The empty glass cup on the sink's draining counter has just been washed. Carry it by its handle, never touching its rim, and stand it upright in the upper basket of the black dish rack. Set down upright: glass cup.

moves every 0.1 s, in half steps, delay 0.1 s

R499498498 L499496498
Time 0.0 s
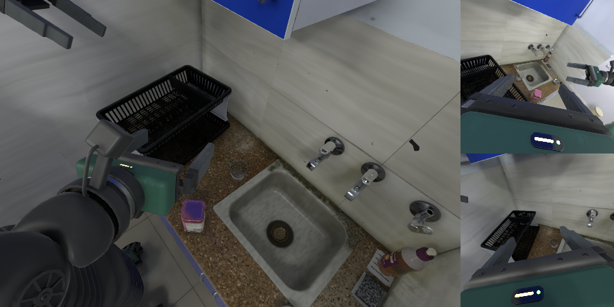C552 R485575312524545586597496476110e439473239 L436557363585549481493474404110e361470322

B501497494
B504490479
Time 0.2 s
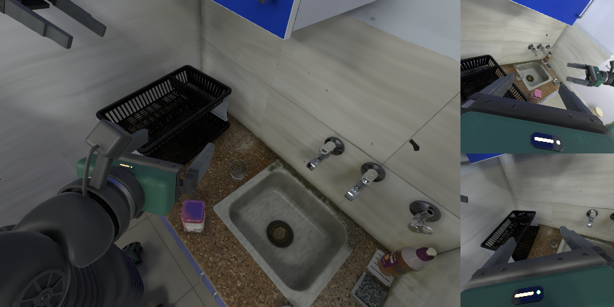C552 R486575311524545586597496475110e439473238 L436557363585549480492474404110e361470322

L501498495 B507482462
B509476449
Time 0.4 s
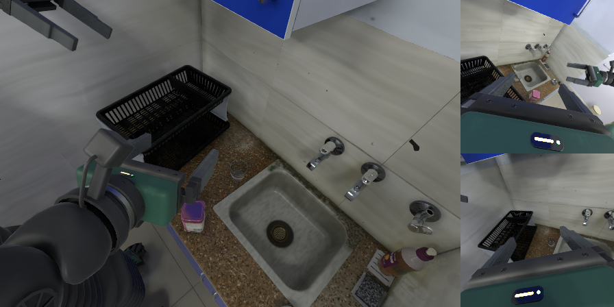C552 R491574304529545584595495470110e442473233 L444557359584549475487474404110e368470320

B509473444
B509474447
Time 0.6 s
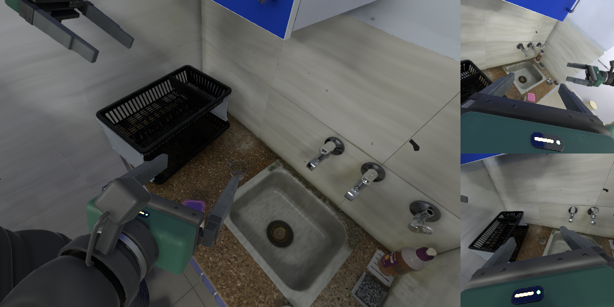C552 R501575289536545581592496461110e445473223 L460558347581549468479474406110e379470316

B507480459
B504490476
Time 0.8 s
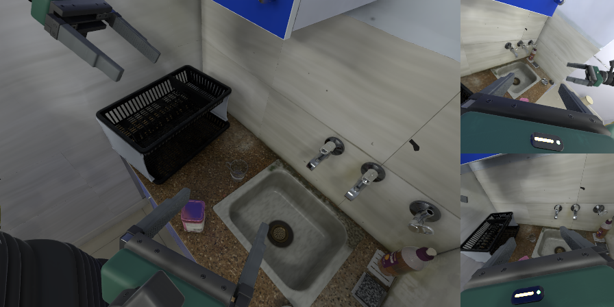C552 R509575275541545579589496455110e447473215 L471557336578550463473475407110e388470313

R486492511
hold
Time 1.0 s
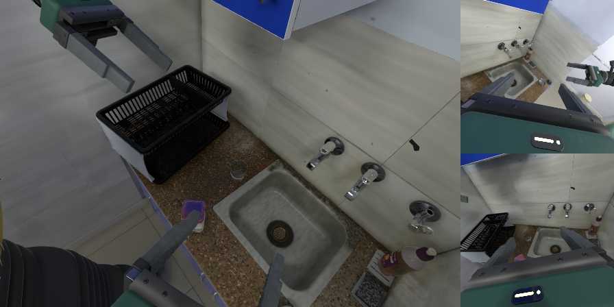C552 R510575271543544579589497454110e447473214 L473557333578550462471475408110e389470313

hold
hold
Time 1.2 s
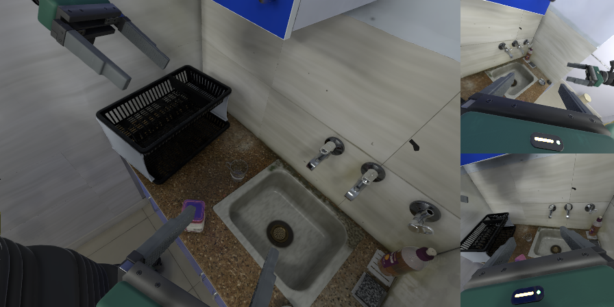C552 R507574275543545578589495454110e446473214 L471557337578549462471474408110e389470314

hold
hold
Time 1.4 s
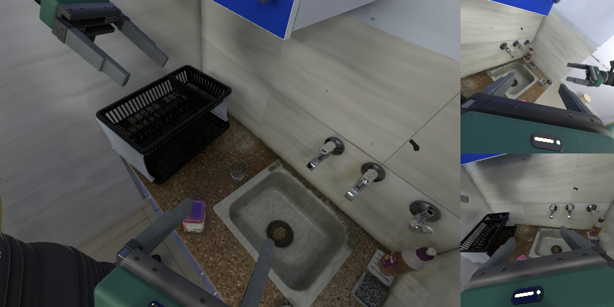C552 R508575276543545578589495454110e446473214 L471557337578549462471474408110e389470313

hold
hold
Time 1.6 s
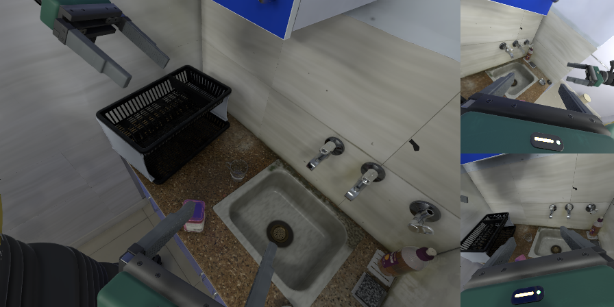C552 R508575274543545578589496454110e447473214 L472557336578549462471474408110e389470313

hold
hold
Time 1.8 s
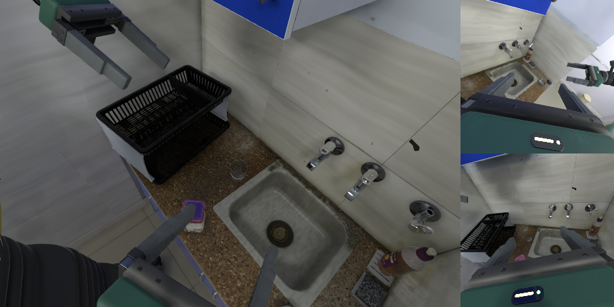C552 R508575274543545578589496454110e447473214 L472557336578549462471474408110e389470313

L503514506503500503460
L513532510506502506460
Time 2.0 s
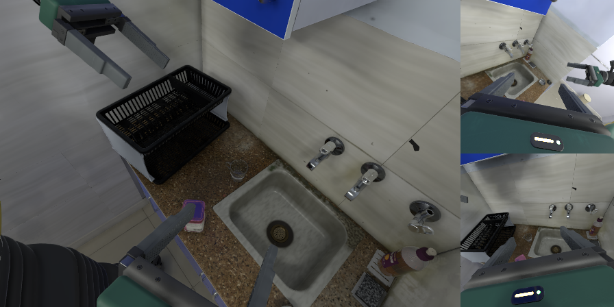C552 R508575274543545578589496454110e447473214 L472558336578549462471474408110e389470313

L521556516507504510460
L527574524510504513460
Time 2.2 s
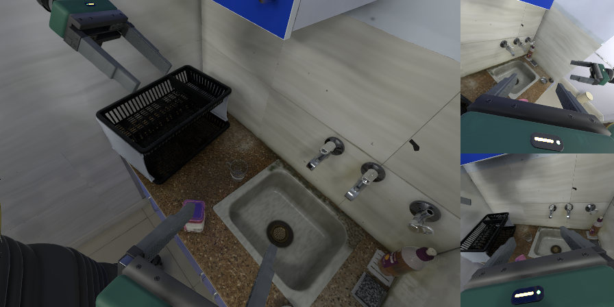C552 R508574274543545578589496454110e447473214 L474564338576553462471476407083e393472318

L531588529513504516460
L535594530517506517466
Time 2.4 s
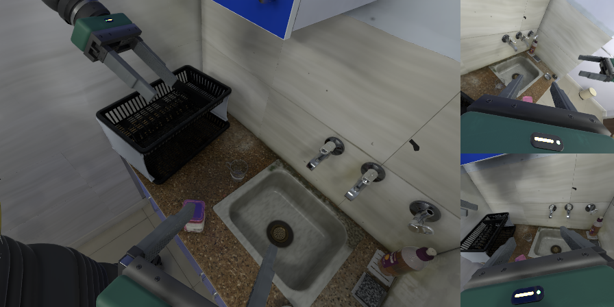C552 R508575274543545578589496454110e447473214 L478573341572559463470478407054e398475324

L535598530517506517500
L534598532517504517500
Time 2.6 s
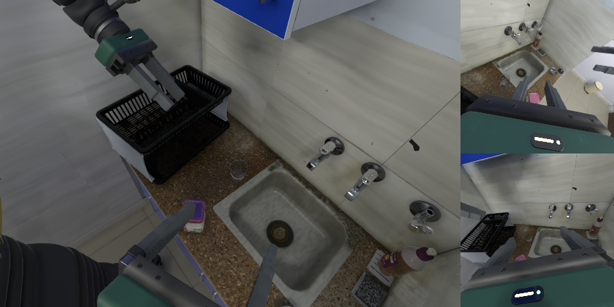C552 R508575274543545578589496454110e446473214 L481581344568564464469481407034e401477327

L534596532515504519500
L534596532515504519500
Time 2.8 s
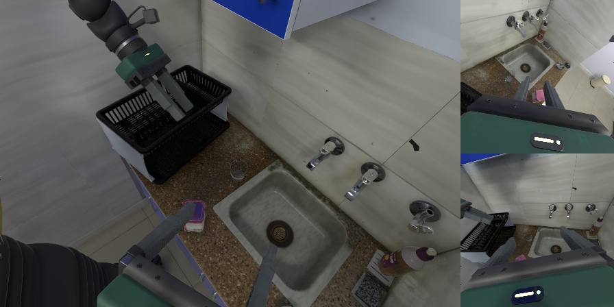C552 R508575274543545578589496454110e446473214 L484592347563570466468483407034e408482332

L535596533517504517500
L535596533517504517500
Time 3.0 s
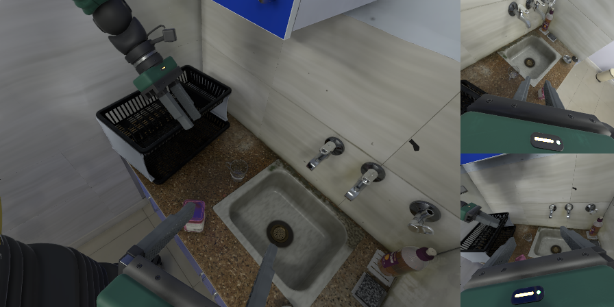C552 R508575274543545578589496454110e446473214 L488603351557576468467486407034e414488336

L535596533517504517500
L535596533517504517500
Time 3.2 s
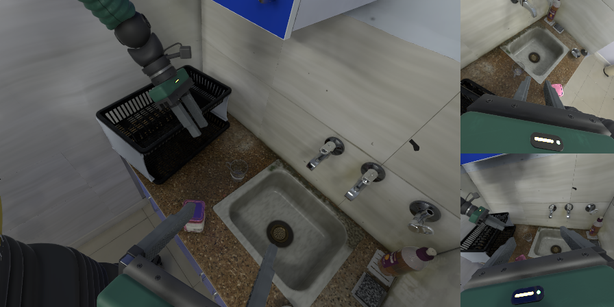C552 R508575274543545578589496454110e446473214 L493616355550582472466489407034e424498339

L535594533517504517500
L535594533517504517500
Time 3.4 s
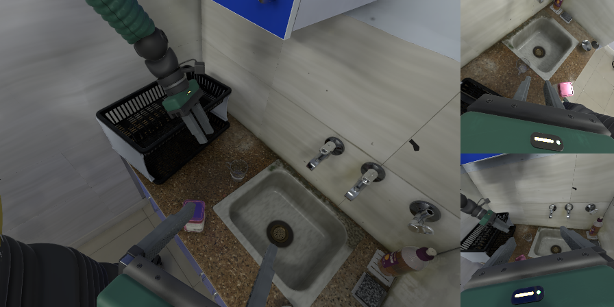C552 R508575274543545578589496454110e446473214 L497626358544586476464492407034e431507340

L535594533517504517500
L533594534517506517500
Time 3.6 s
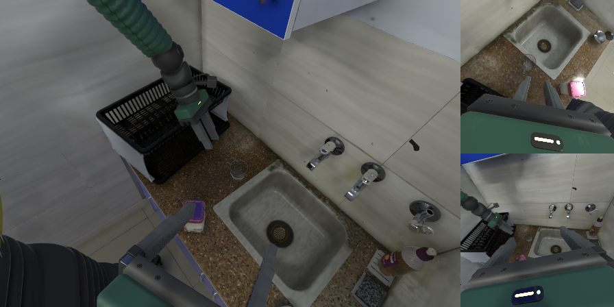C552 R508575274543545578589496454110e446473214 L501637362538590479463494407034e438516339

L531586532515504516500
L527574527514504512500
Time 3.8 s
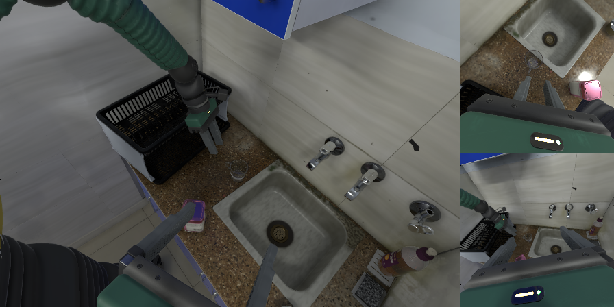C552 R508575274543545578589496454110e446473214 L504647365532593483461496408034e443527337

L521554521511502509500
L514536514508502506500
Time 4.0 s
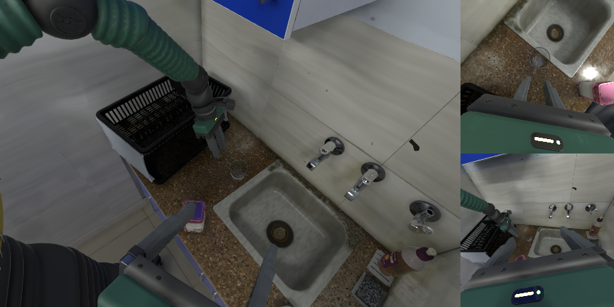C552 R508575274543545578589496454110e446473214 L506653368528595486460498408034e446536336

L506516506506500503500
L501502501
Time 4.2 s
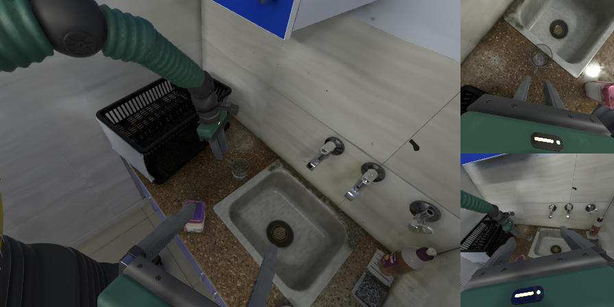C552 R508575274543545578589496454110e446473214 L507656369527596487459499409034e447539335

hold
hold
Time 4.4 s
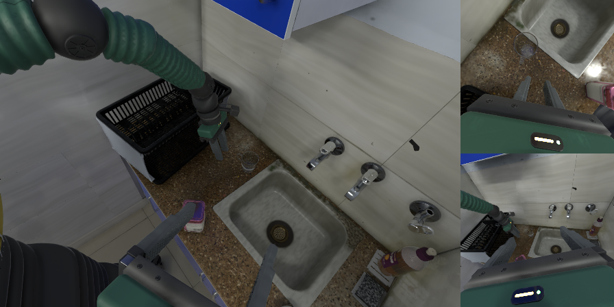C552 R508575274543545578589496454110e446473214 L508656369527596488460500408034e447539335

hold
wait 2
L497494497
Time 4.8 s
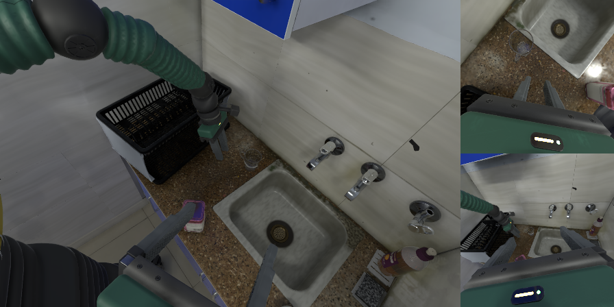C552 R508575274543545578589496454110e446473214 L508656369527596488460500408034e447539335

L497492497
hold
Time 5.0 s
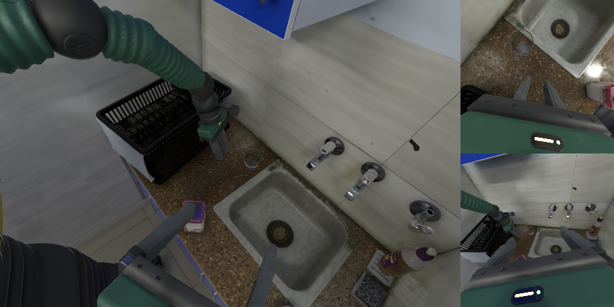C552 R508575274543545578589496454110e446473214 L508655369527596488460500408034e447539335

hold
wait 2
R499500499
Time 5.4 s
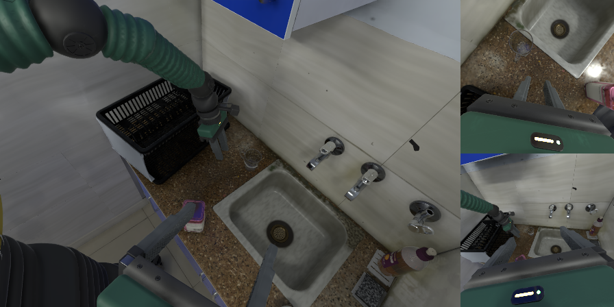C552 R508575274543545578589496454110e446473214 L508655369527596488460500408034e447538335

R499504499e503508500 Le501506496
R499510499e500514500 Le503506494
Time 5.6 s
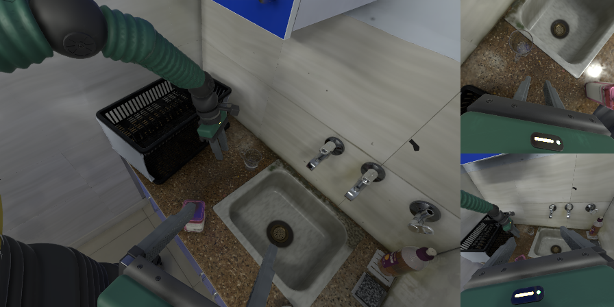C552 R508575274543545578589496454110e447473214 L508655369527596488460500408034e447538335

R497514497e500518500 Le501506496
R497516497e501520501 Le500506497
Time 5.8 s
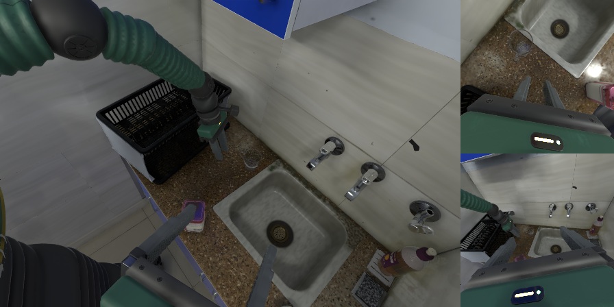C552 R508577274543545578589496454110e446475214 L508655368527596488460500408034e447539334

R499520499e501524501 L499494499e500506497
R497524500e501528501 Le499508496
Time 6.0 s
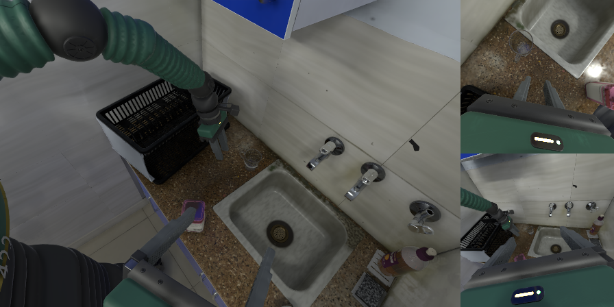C552 R508579274543545578589496454110e446478214 L507655368527596488460500408034e447539334

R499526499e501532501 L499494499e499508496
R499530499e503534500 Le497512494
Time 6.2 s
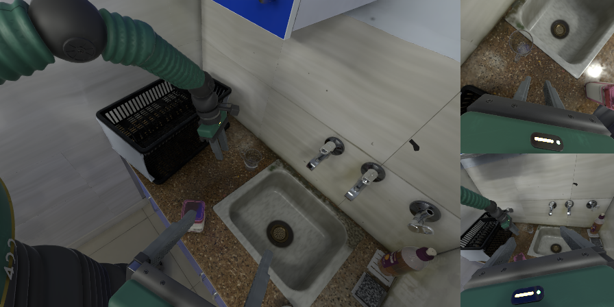C552 R508583274543545578589496454110e446481214 L507655368527596488460500408034e447539333

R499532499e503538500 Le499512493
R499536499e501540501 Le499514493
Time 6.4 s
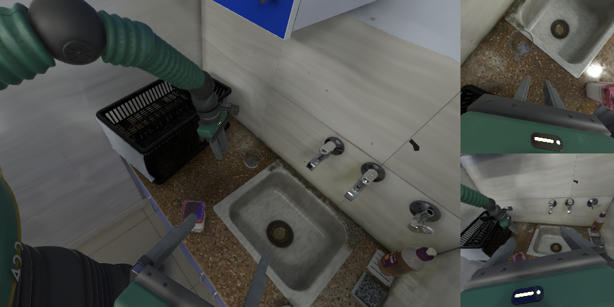C552 R508586274543545578589496454110e447485214 L507655368527596488460500408034e446540333

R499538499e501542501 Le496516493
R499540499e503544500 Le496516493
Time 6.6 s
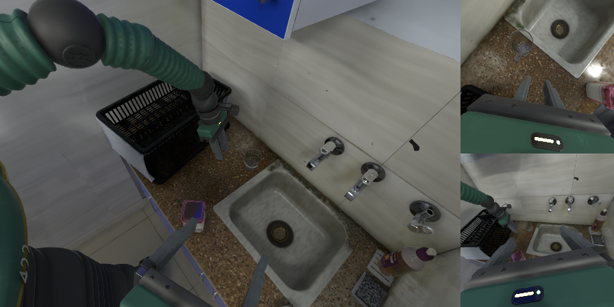C552 R508591274543545578589496454110e447489214 L508655368527596488460500408034e446541332

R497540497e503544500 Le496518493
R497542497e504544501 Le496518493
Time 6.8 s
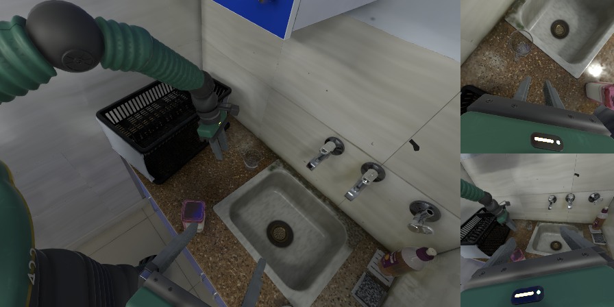C552 R508594274543545578589496454110e447491214 L507655368527596488460500408034e446542331

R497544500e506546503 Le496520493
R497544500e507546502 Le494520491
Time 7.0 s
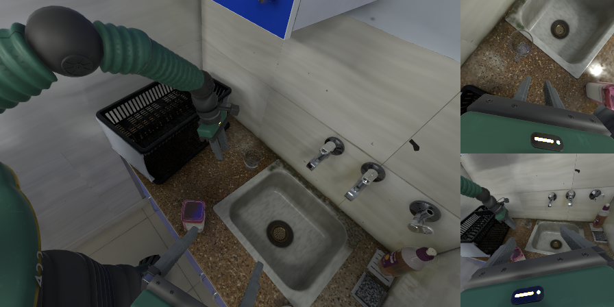C552 R508601274543545578589496454110e447498214 L507655368527596488460500408034e445544330

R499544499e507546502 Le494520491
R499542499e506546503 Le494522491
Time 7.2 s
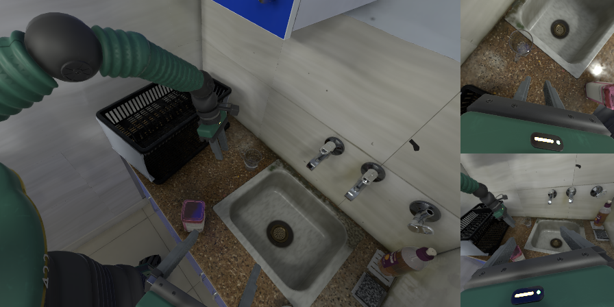C552 R508606274543545578589496454110e448503214 L507655369527596488460500408034e444546329

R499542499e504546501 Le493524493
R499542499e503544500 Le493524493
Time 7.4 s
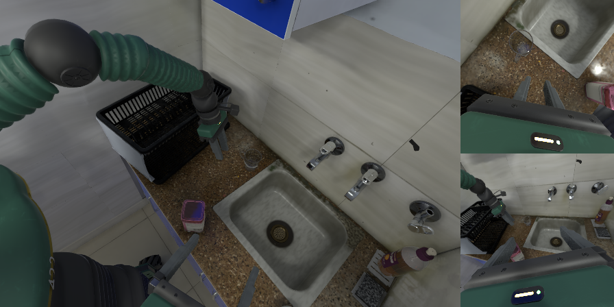C552 R508610274543545578589496454110e448508215 L508655368527596488460500408034e443548328

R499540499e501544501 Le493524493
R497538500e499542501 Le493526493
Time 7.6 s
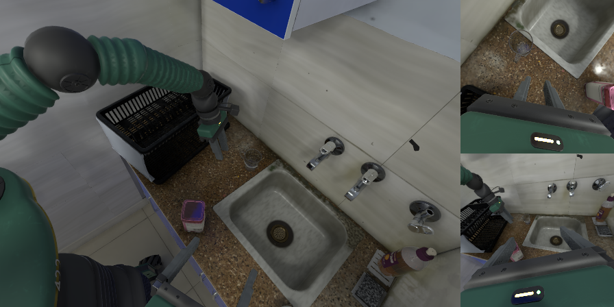C552 R508615274543545578589496454110e448513215 L507655368527596488460500408034e442550327

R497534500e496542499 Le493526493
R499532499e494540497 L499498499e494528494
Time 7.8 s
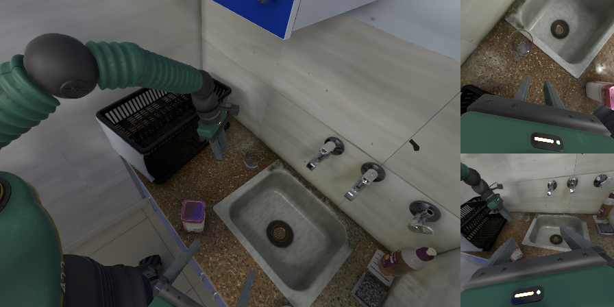C552 R508619274543545578589496454110e447517214 L507655368527596488460500408034e441552326

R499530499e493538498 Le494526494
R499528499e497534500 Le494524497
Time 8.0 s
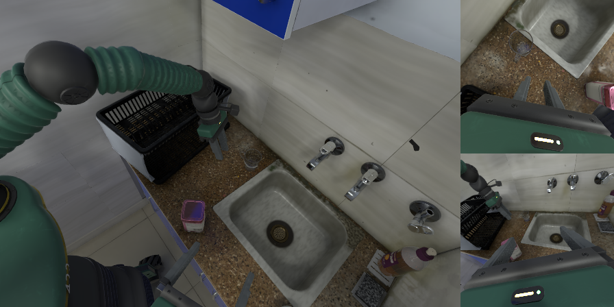C552 R508623274543545578589496454110e447521214 L507655368527596488460500408034e441555325

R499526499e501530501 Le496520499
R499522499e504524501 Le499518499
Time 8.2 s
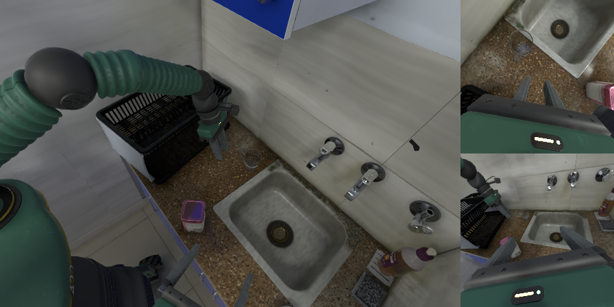C552 R508626274543545578589496454110e446524214 L507655368527596488460500408034e440556325

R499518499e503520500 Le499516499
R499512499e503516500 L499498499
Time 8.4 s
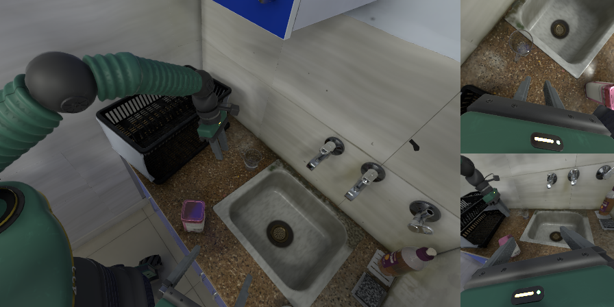C552 R508627274543545578589496454110e446525214 L507655368527596488460500408034e440557325

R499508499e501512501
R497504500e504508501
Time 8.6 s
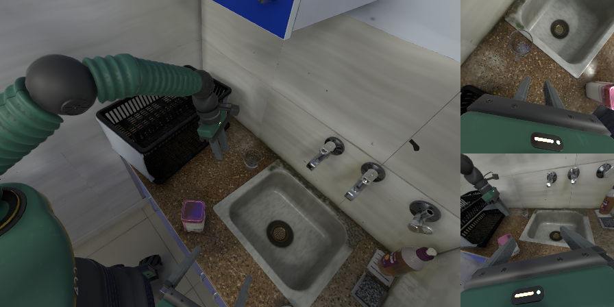C552 R508629274543545578589496454110e446527214 L507655368527596488460500408034e439558325

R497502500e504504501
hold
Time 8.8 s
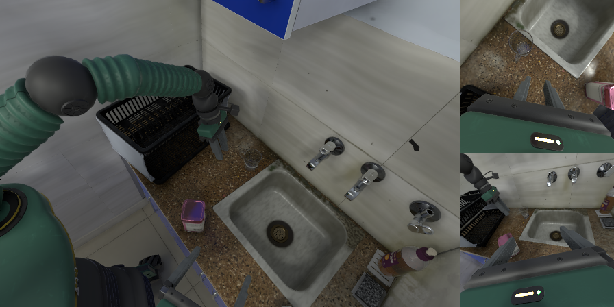C552 R508629274543545578589496454110e446528214 L508655368527596488460500408034e439559324

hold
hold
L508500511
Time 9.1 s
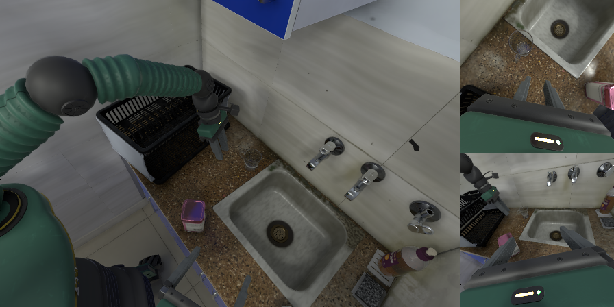C552 R508630274543545578589496454110e446528214 L508655368527596488460500408034e439559325

L521500524500496497500
L536498540499494496500
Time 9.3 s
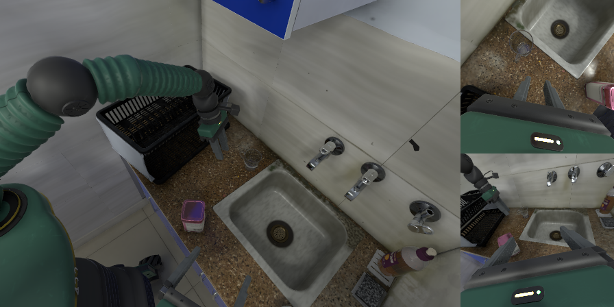C552 R508629274543545578589496454110e446528214 L509655370527596488460500408034e440561326

R499498499 L547500552497492494500
L550516549497492494500
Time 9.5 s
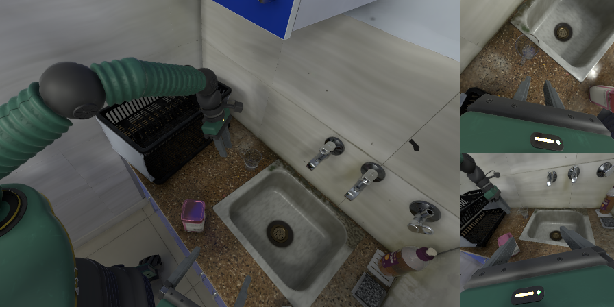C552 R508630274543545578589496454110e446528214 L513655375529595488463500407034e442568331

L548534537499494493500
L535546516
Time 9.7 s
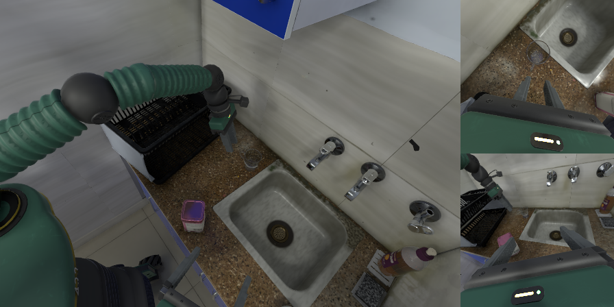C552 R508630274543545578589496454110e446528214 L519658380530594488465499406034e443578336

L524548499
L516540493
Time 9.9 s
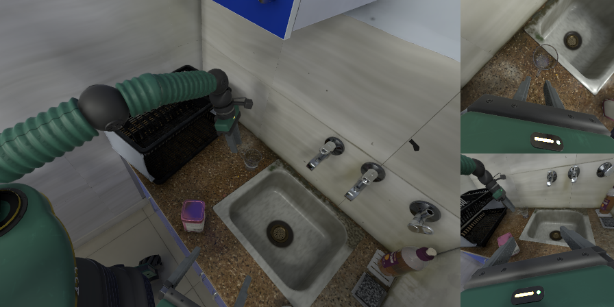C552 R508630274543545578589496454110e446528214 L522663381532594488465499406034e444584337

L511530494
L509524494
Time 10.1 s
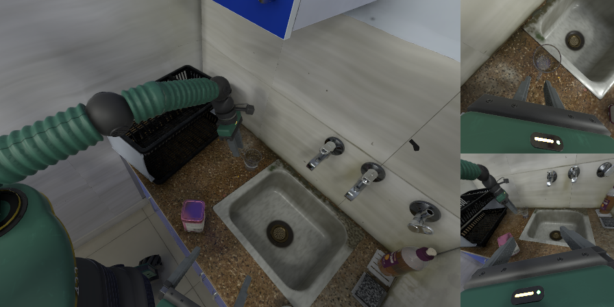C552 R508630274543545578589496454110e446528214 L524667381532594488466500406034e444587338

L507520496
L503510497
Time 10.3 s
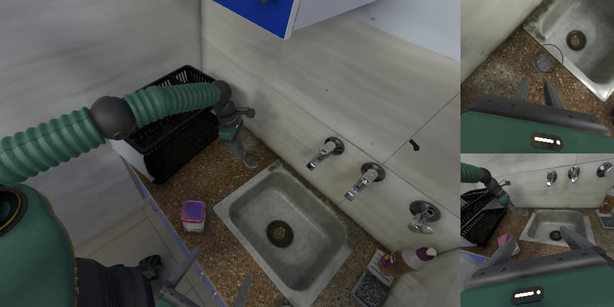C552 R508630274543545578589496454110e446528214 L525670380532594488466500406034e445590338

hold
hold
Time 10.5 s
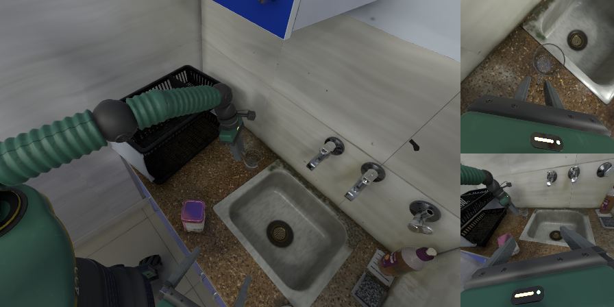C552 R508630274543545578589496454110e446528214 L525671380532594488466500406034e445591338

L497496497500500500466
hold
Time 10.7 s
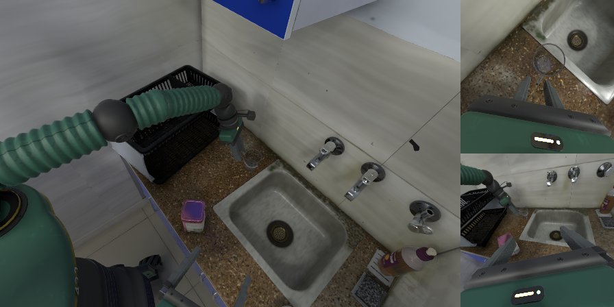C552 R508630274543545578589496454110e446528214 L525671380532594488466500406034e445591338

hold
hold
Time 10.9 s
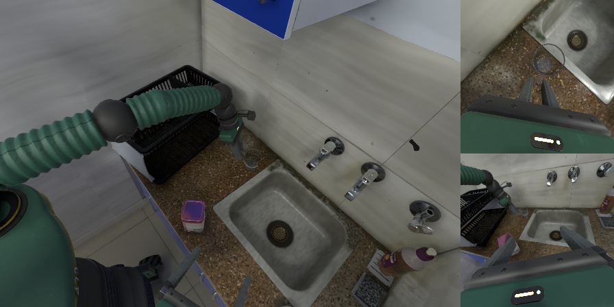C552 R508630274543545578589496454110e446528214 L525671380532594488466500406009e445591338

hold
hold
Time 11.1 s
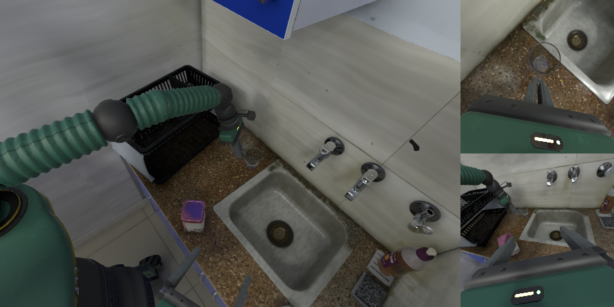C552 R508630274543545578589496454110e446528214 L525671380532594488466500406007e445591338

hold
hold
L497478497
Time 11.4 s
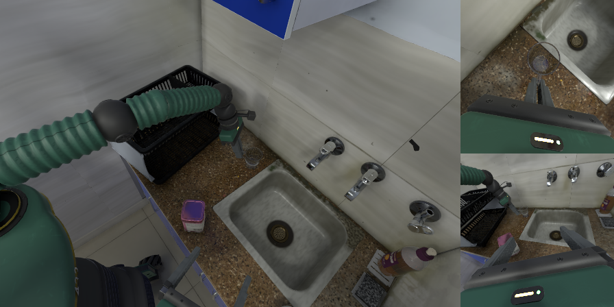C552 R508630274543545578589496454110e446528214 L525671380532594488466500406007e445591338

L494458497500498500500
L486430494501494499500
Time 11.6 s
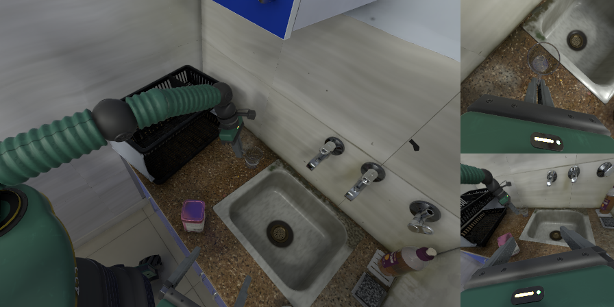C552 R508630274543545578589496454110e446528214 L525668380532594488466500406007e444588338

L473412490501490499500
L456402481500480500500
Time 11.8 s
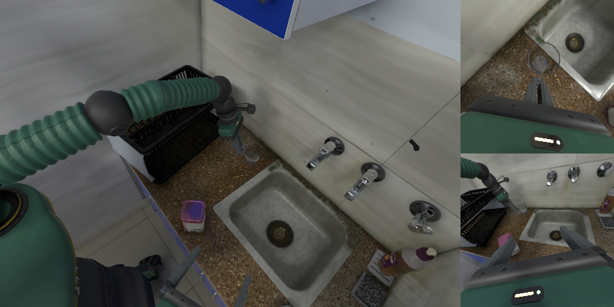C552 R508630274543545578589496454110e446528214 L524662380533594490469500405007e444583336

L442406472499472501500
L434408469499468501500
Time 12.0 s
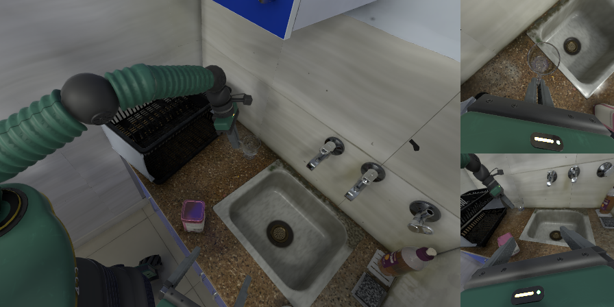C552 R508630274543545578589496454110e446528214 L517650377534594493479500402007e440563328

L431408469500468500500
L431408469500468500500e453414431
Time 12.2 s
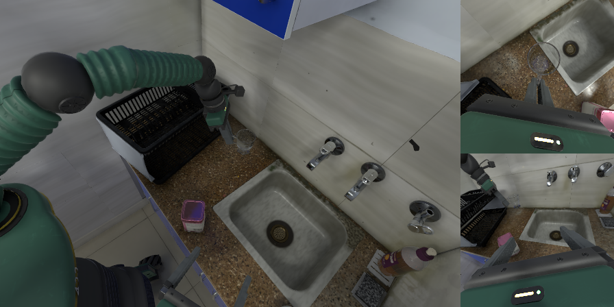C552 R508630274543545578589496454110e446528214 L510641374535594497491501400007e435552321

L433410468499468501500e450426434
L433410468499466501500
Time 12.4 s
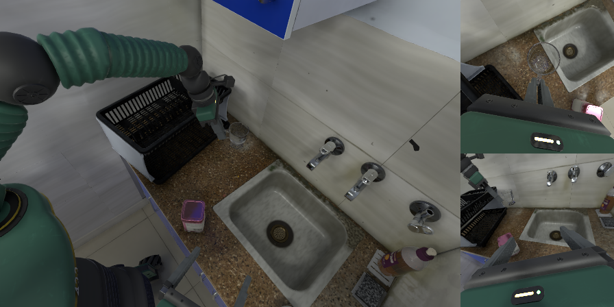C552 R508630274543545578589496454110e446528214 L503632371535594501503500400007e429543314

L432410471499466501500
L431410475499466501500
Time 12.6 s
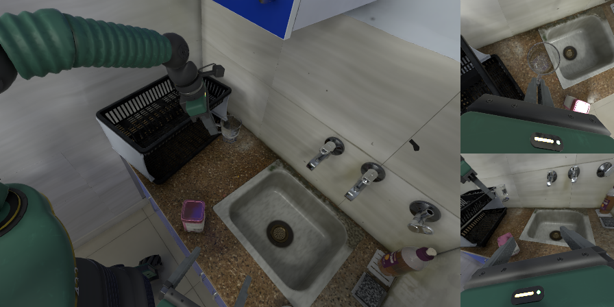C552 R508630274543545578589496454110e446528214 L496623367535594505515500401007e422536308

L430416482500466503500
L429434502501464501500
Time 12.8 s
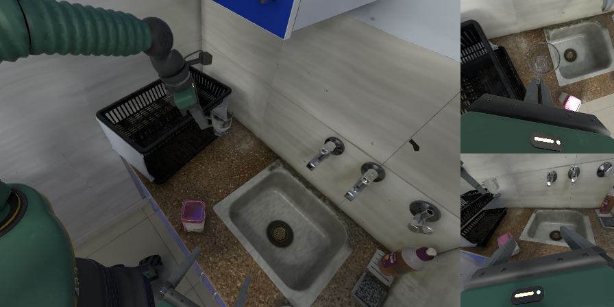C552 R508630274543545578589496454110e446528214 L489614365533594510528500404007e414531303

L429454525500462500500
L430474549500462500500
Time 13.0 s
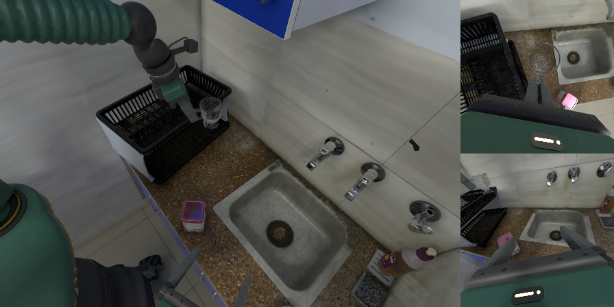C552 R508630274543545579589496454110e447528214 L483610366532594513537500407007e411529302

L433492566500462500500
L438504571500464500500
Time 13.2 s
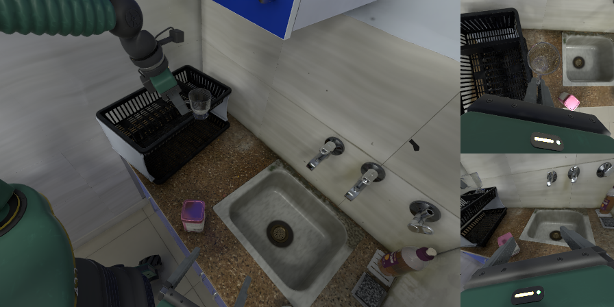C552 R508630274543545578589496454110e447528214 L476608372530594517550500413007e407527302

L443508567500468500500
L457506550501476501500
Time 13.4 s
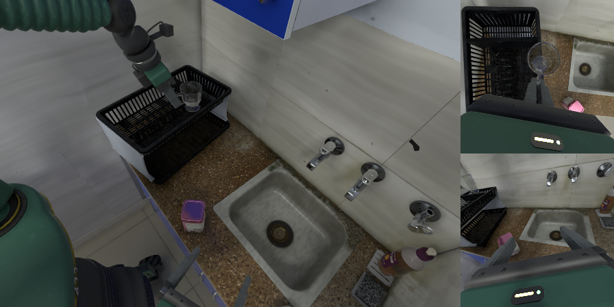C552 R508630274543545578589496454110e447528214 L468610381527594521562499422007e407528304

L471502534501484501500
L486498517503492500500
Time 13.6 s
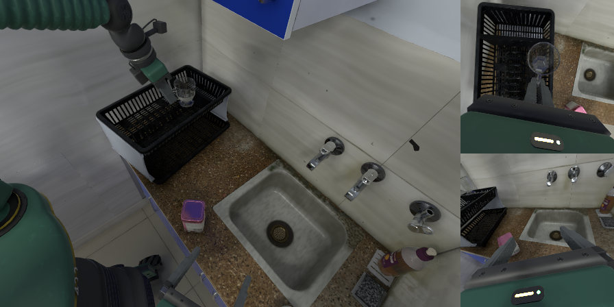C552 R508630274543545578589496454110e447528214 L466611384525594522566500425007e408528304

hold
hold
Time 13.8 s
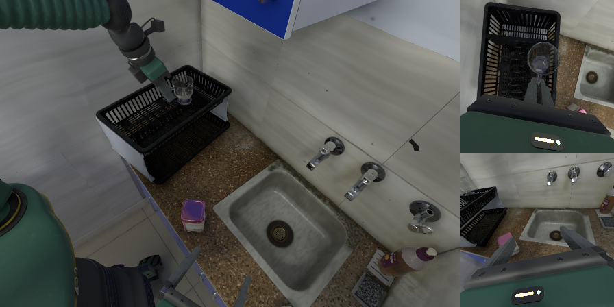C552 R508630274543545578589496454110e447528214 L465611386525594523568500427007e409528304

hold
hold
L499510499
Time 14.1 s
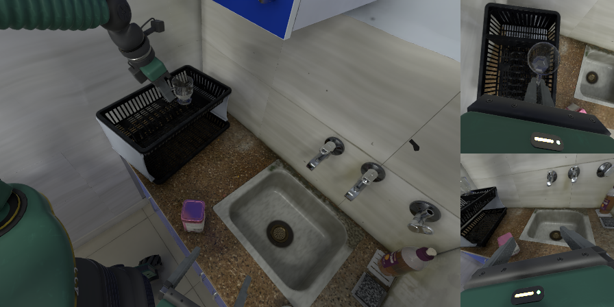C552 R508630274543545578589496454110e447528214 L465611386525594524568500427007e409528304

L499526499
L499542499
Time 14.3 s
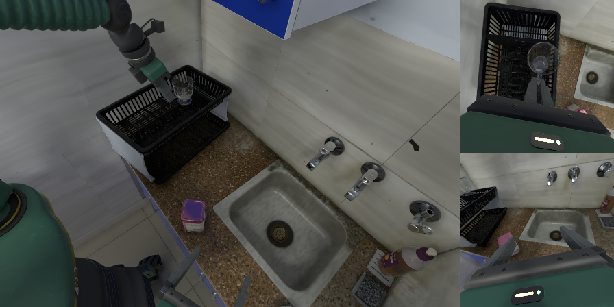C552 R508630274543545578589496454110e447528214 L465613386525594523568500427007e410529305

L499552499500500497500
L499550499
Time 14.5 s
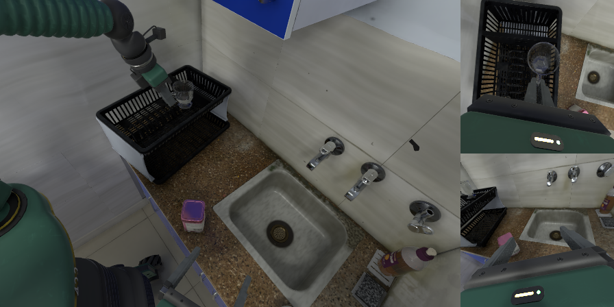C552 R508630274543545578589496454110e447528214 L465618386525594523568500427007e411530305

L497544500
L497536497
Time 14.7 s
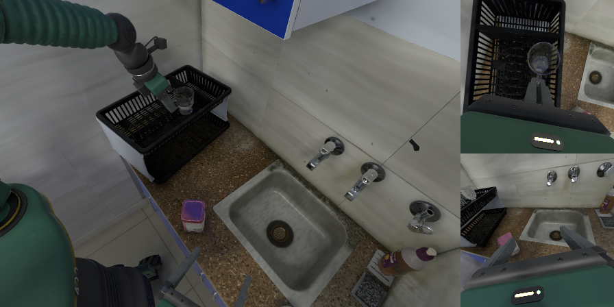C552 R508630274543545578589496454110e447528214 L465624386526594523568499427007e413531306

L497528497
L499518499
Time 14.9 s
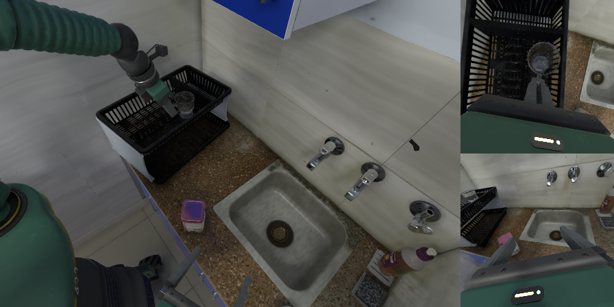C552 R508630274543545578589496454110e447528214 L465628386526594523568500427007e414531307

L499512499
hold
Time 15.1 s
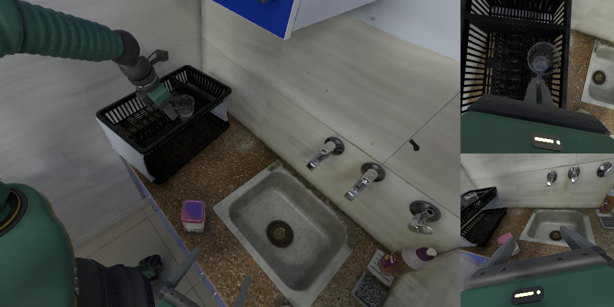C552 R508630274543545578589496454110e447528214 L465630386526594523568499427007e415532308

hold
hold
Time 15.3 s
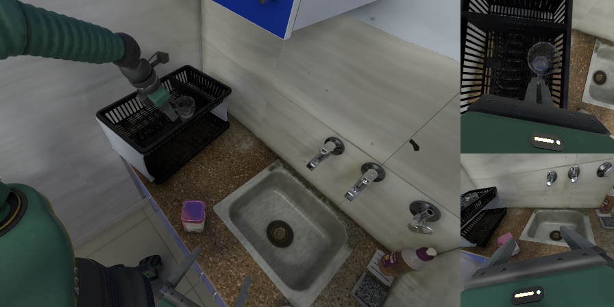C552 R508630274543545578589496454110e447528214 L465631386526594523568500427007e415532308

L499496499
L499496499500500500516
hold
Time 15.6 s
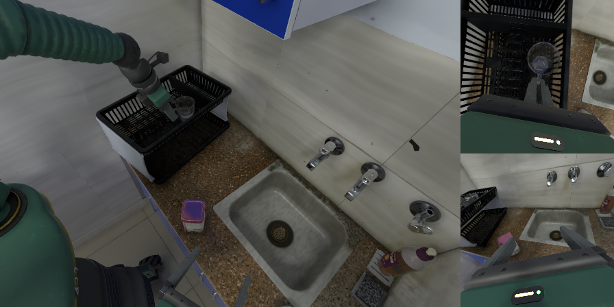C552 R508630274543545578589496454110e447528214 L465631386526594523568500427007e415532308

hold
hold
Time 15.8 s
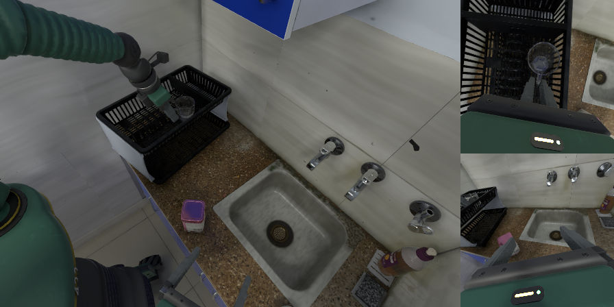C552 R508630274543545578589496454110e447528214 L465631386525594523568500427023e415532308

L499496499
L497484497
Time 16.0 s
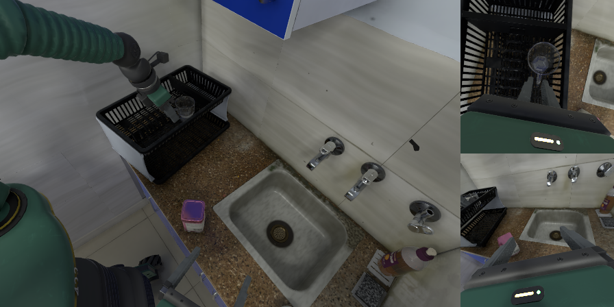C552 R508630274543545578589496454110e447528214 L465631386526594523568500427023e415532308

L494466494
L490444490
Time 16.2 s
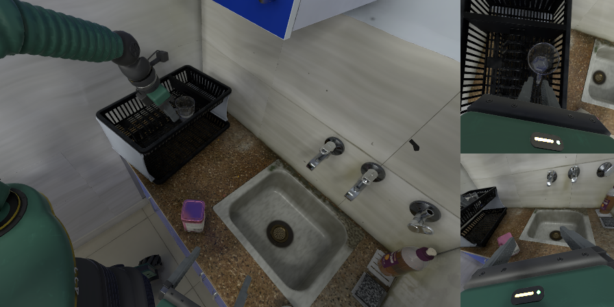C552 R508630274543545578589496454110e447528214 L465628386526594523568500427023e413531307

L487428490
L487416490500500503500
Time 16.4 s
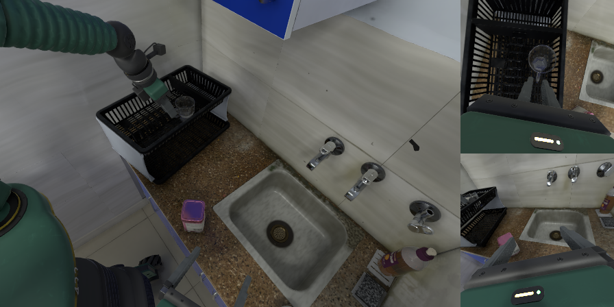C552 R508630274543545578589496454110e447528214 L463621385526594523568499427023e409529305

L489412489500498503540
L490416490499498501540
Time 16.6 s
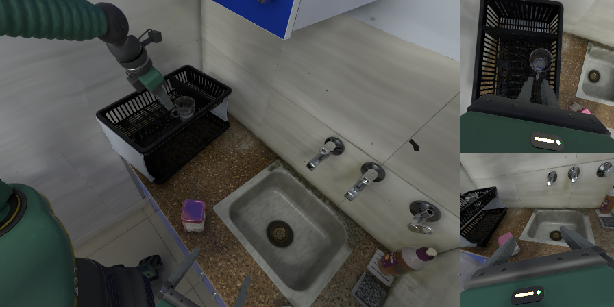C552 R508630274543545578589496454110e447528214 L462612384525594524568500427028e405527303

L492426491500500500540
L494442494500500500540
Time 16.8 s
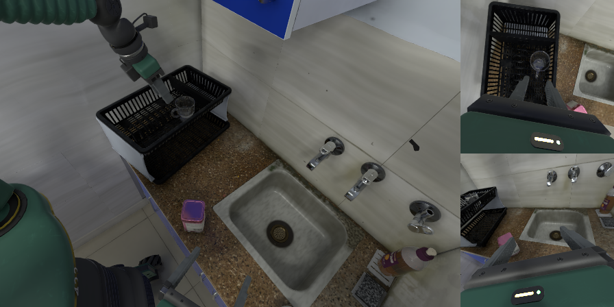C552 R508630274543545578589496454110e447528214 L461604383525594524569500427056e402526303

L496460496500500500540
L497480497499500501540
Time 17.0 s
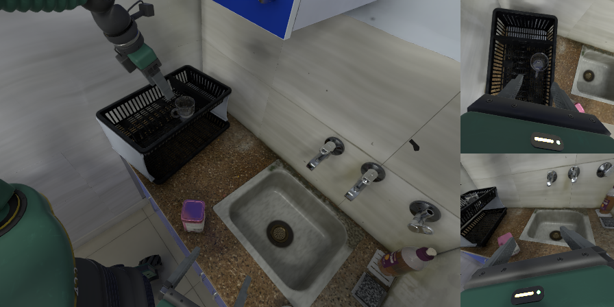C552 R508630274543545578589496454110e447528214 L461599382525594524569500427085e400525302

L499492499
hold
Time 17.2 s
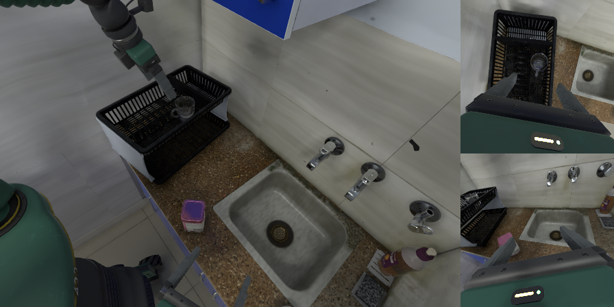C552 R508630274543545578589496454110e447528214 L461599382524594523569500427107e400525302

hold
hold
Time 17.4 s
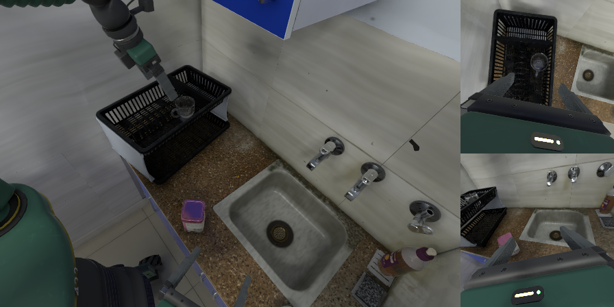C552 R508630274543545578589496454110e447528214 L461599382524594523569500427110e401526302

hold
hold
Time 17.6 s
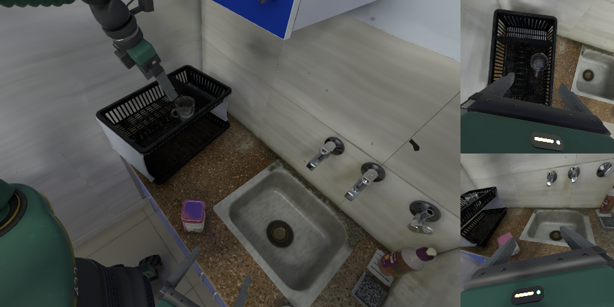C552 R508630274543545578589496454110e447528214 L461599382524594523569500427110e401526302

hold
hold
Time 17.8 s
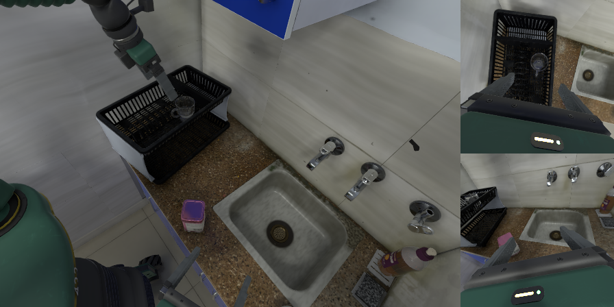C552 R508630274543545578589496454110e447528214 L461599382524594523569500427110e401526302

hold
hold
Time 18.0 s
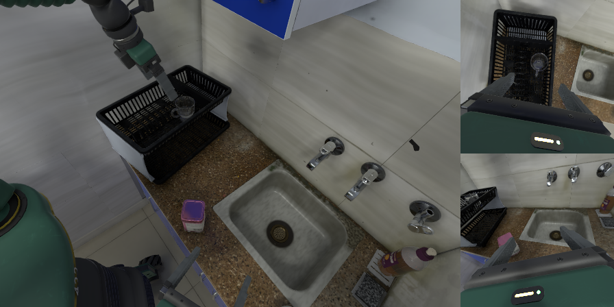C552 R508630274543545578589496454110e447528214 L461599382524594523569500427110e401526302

done
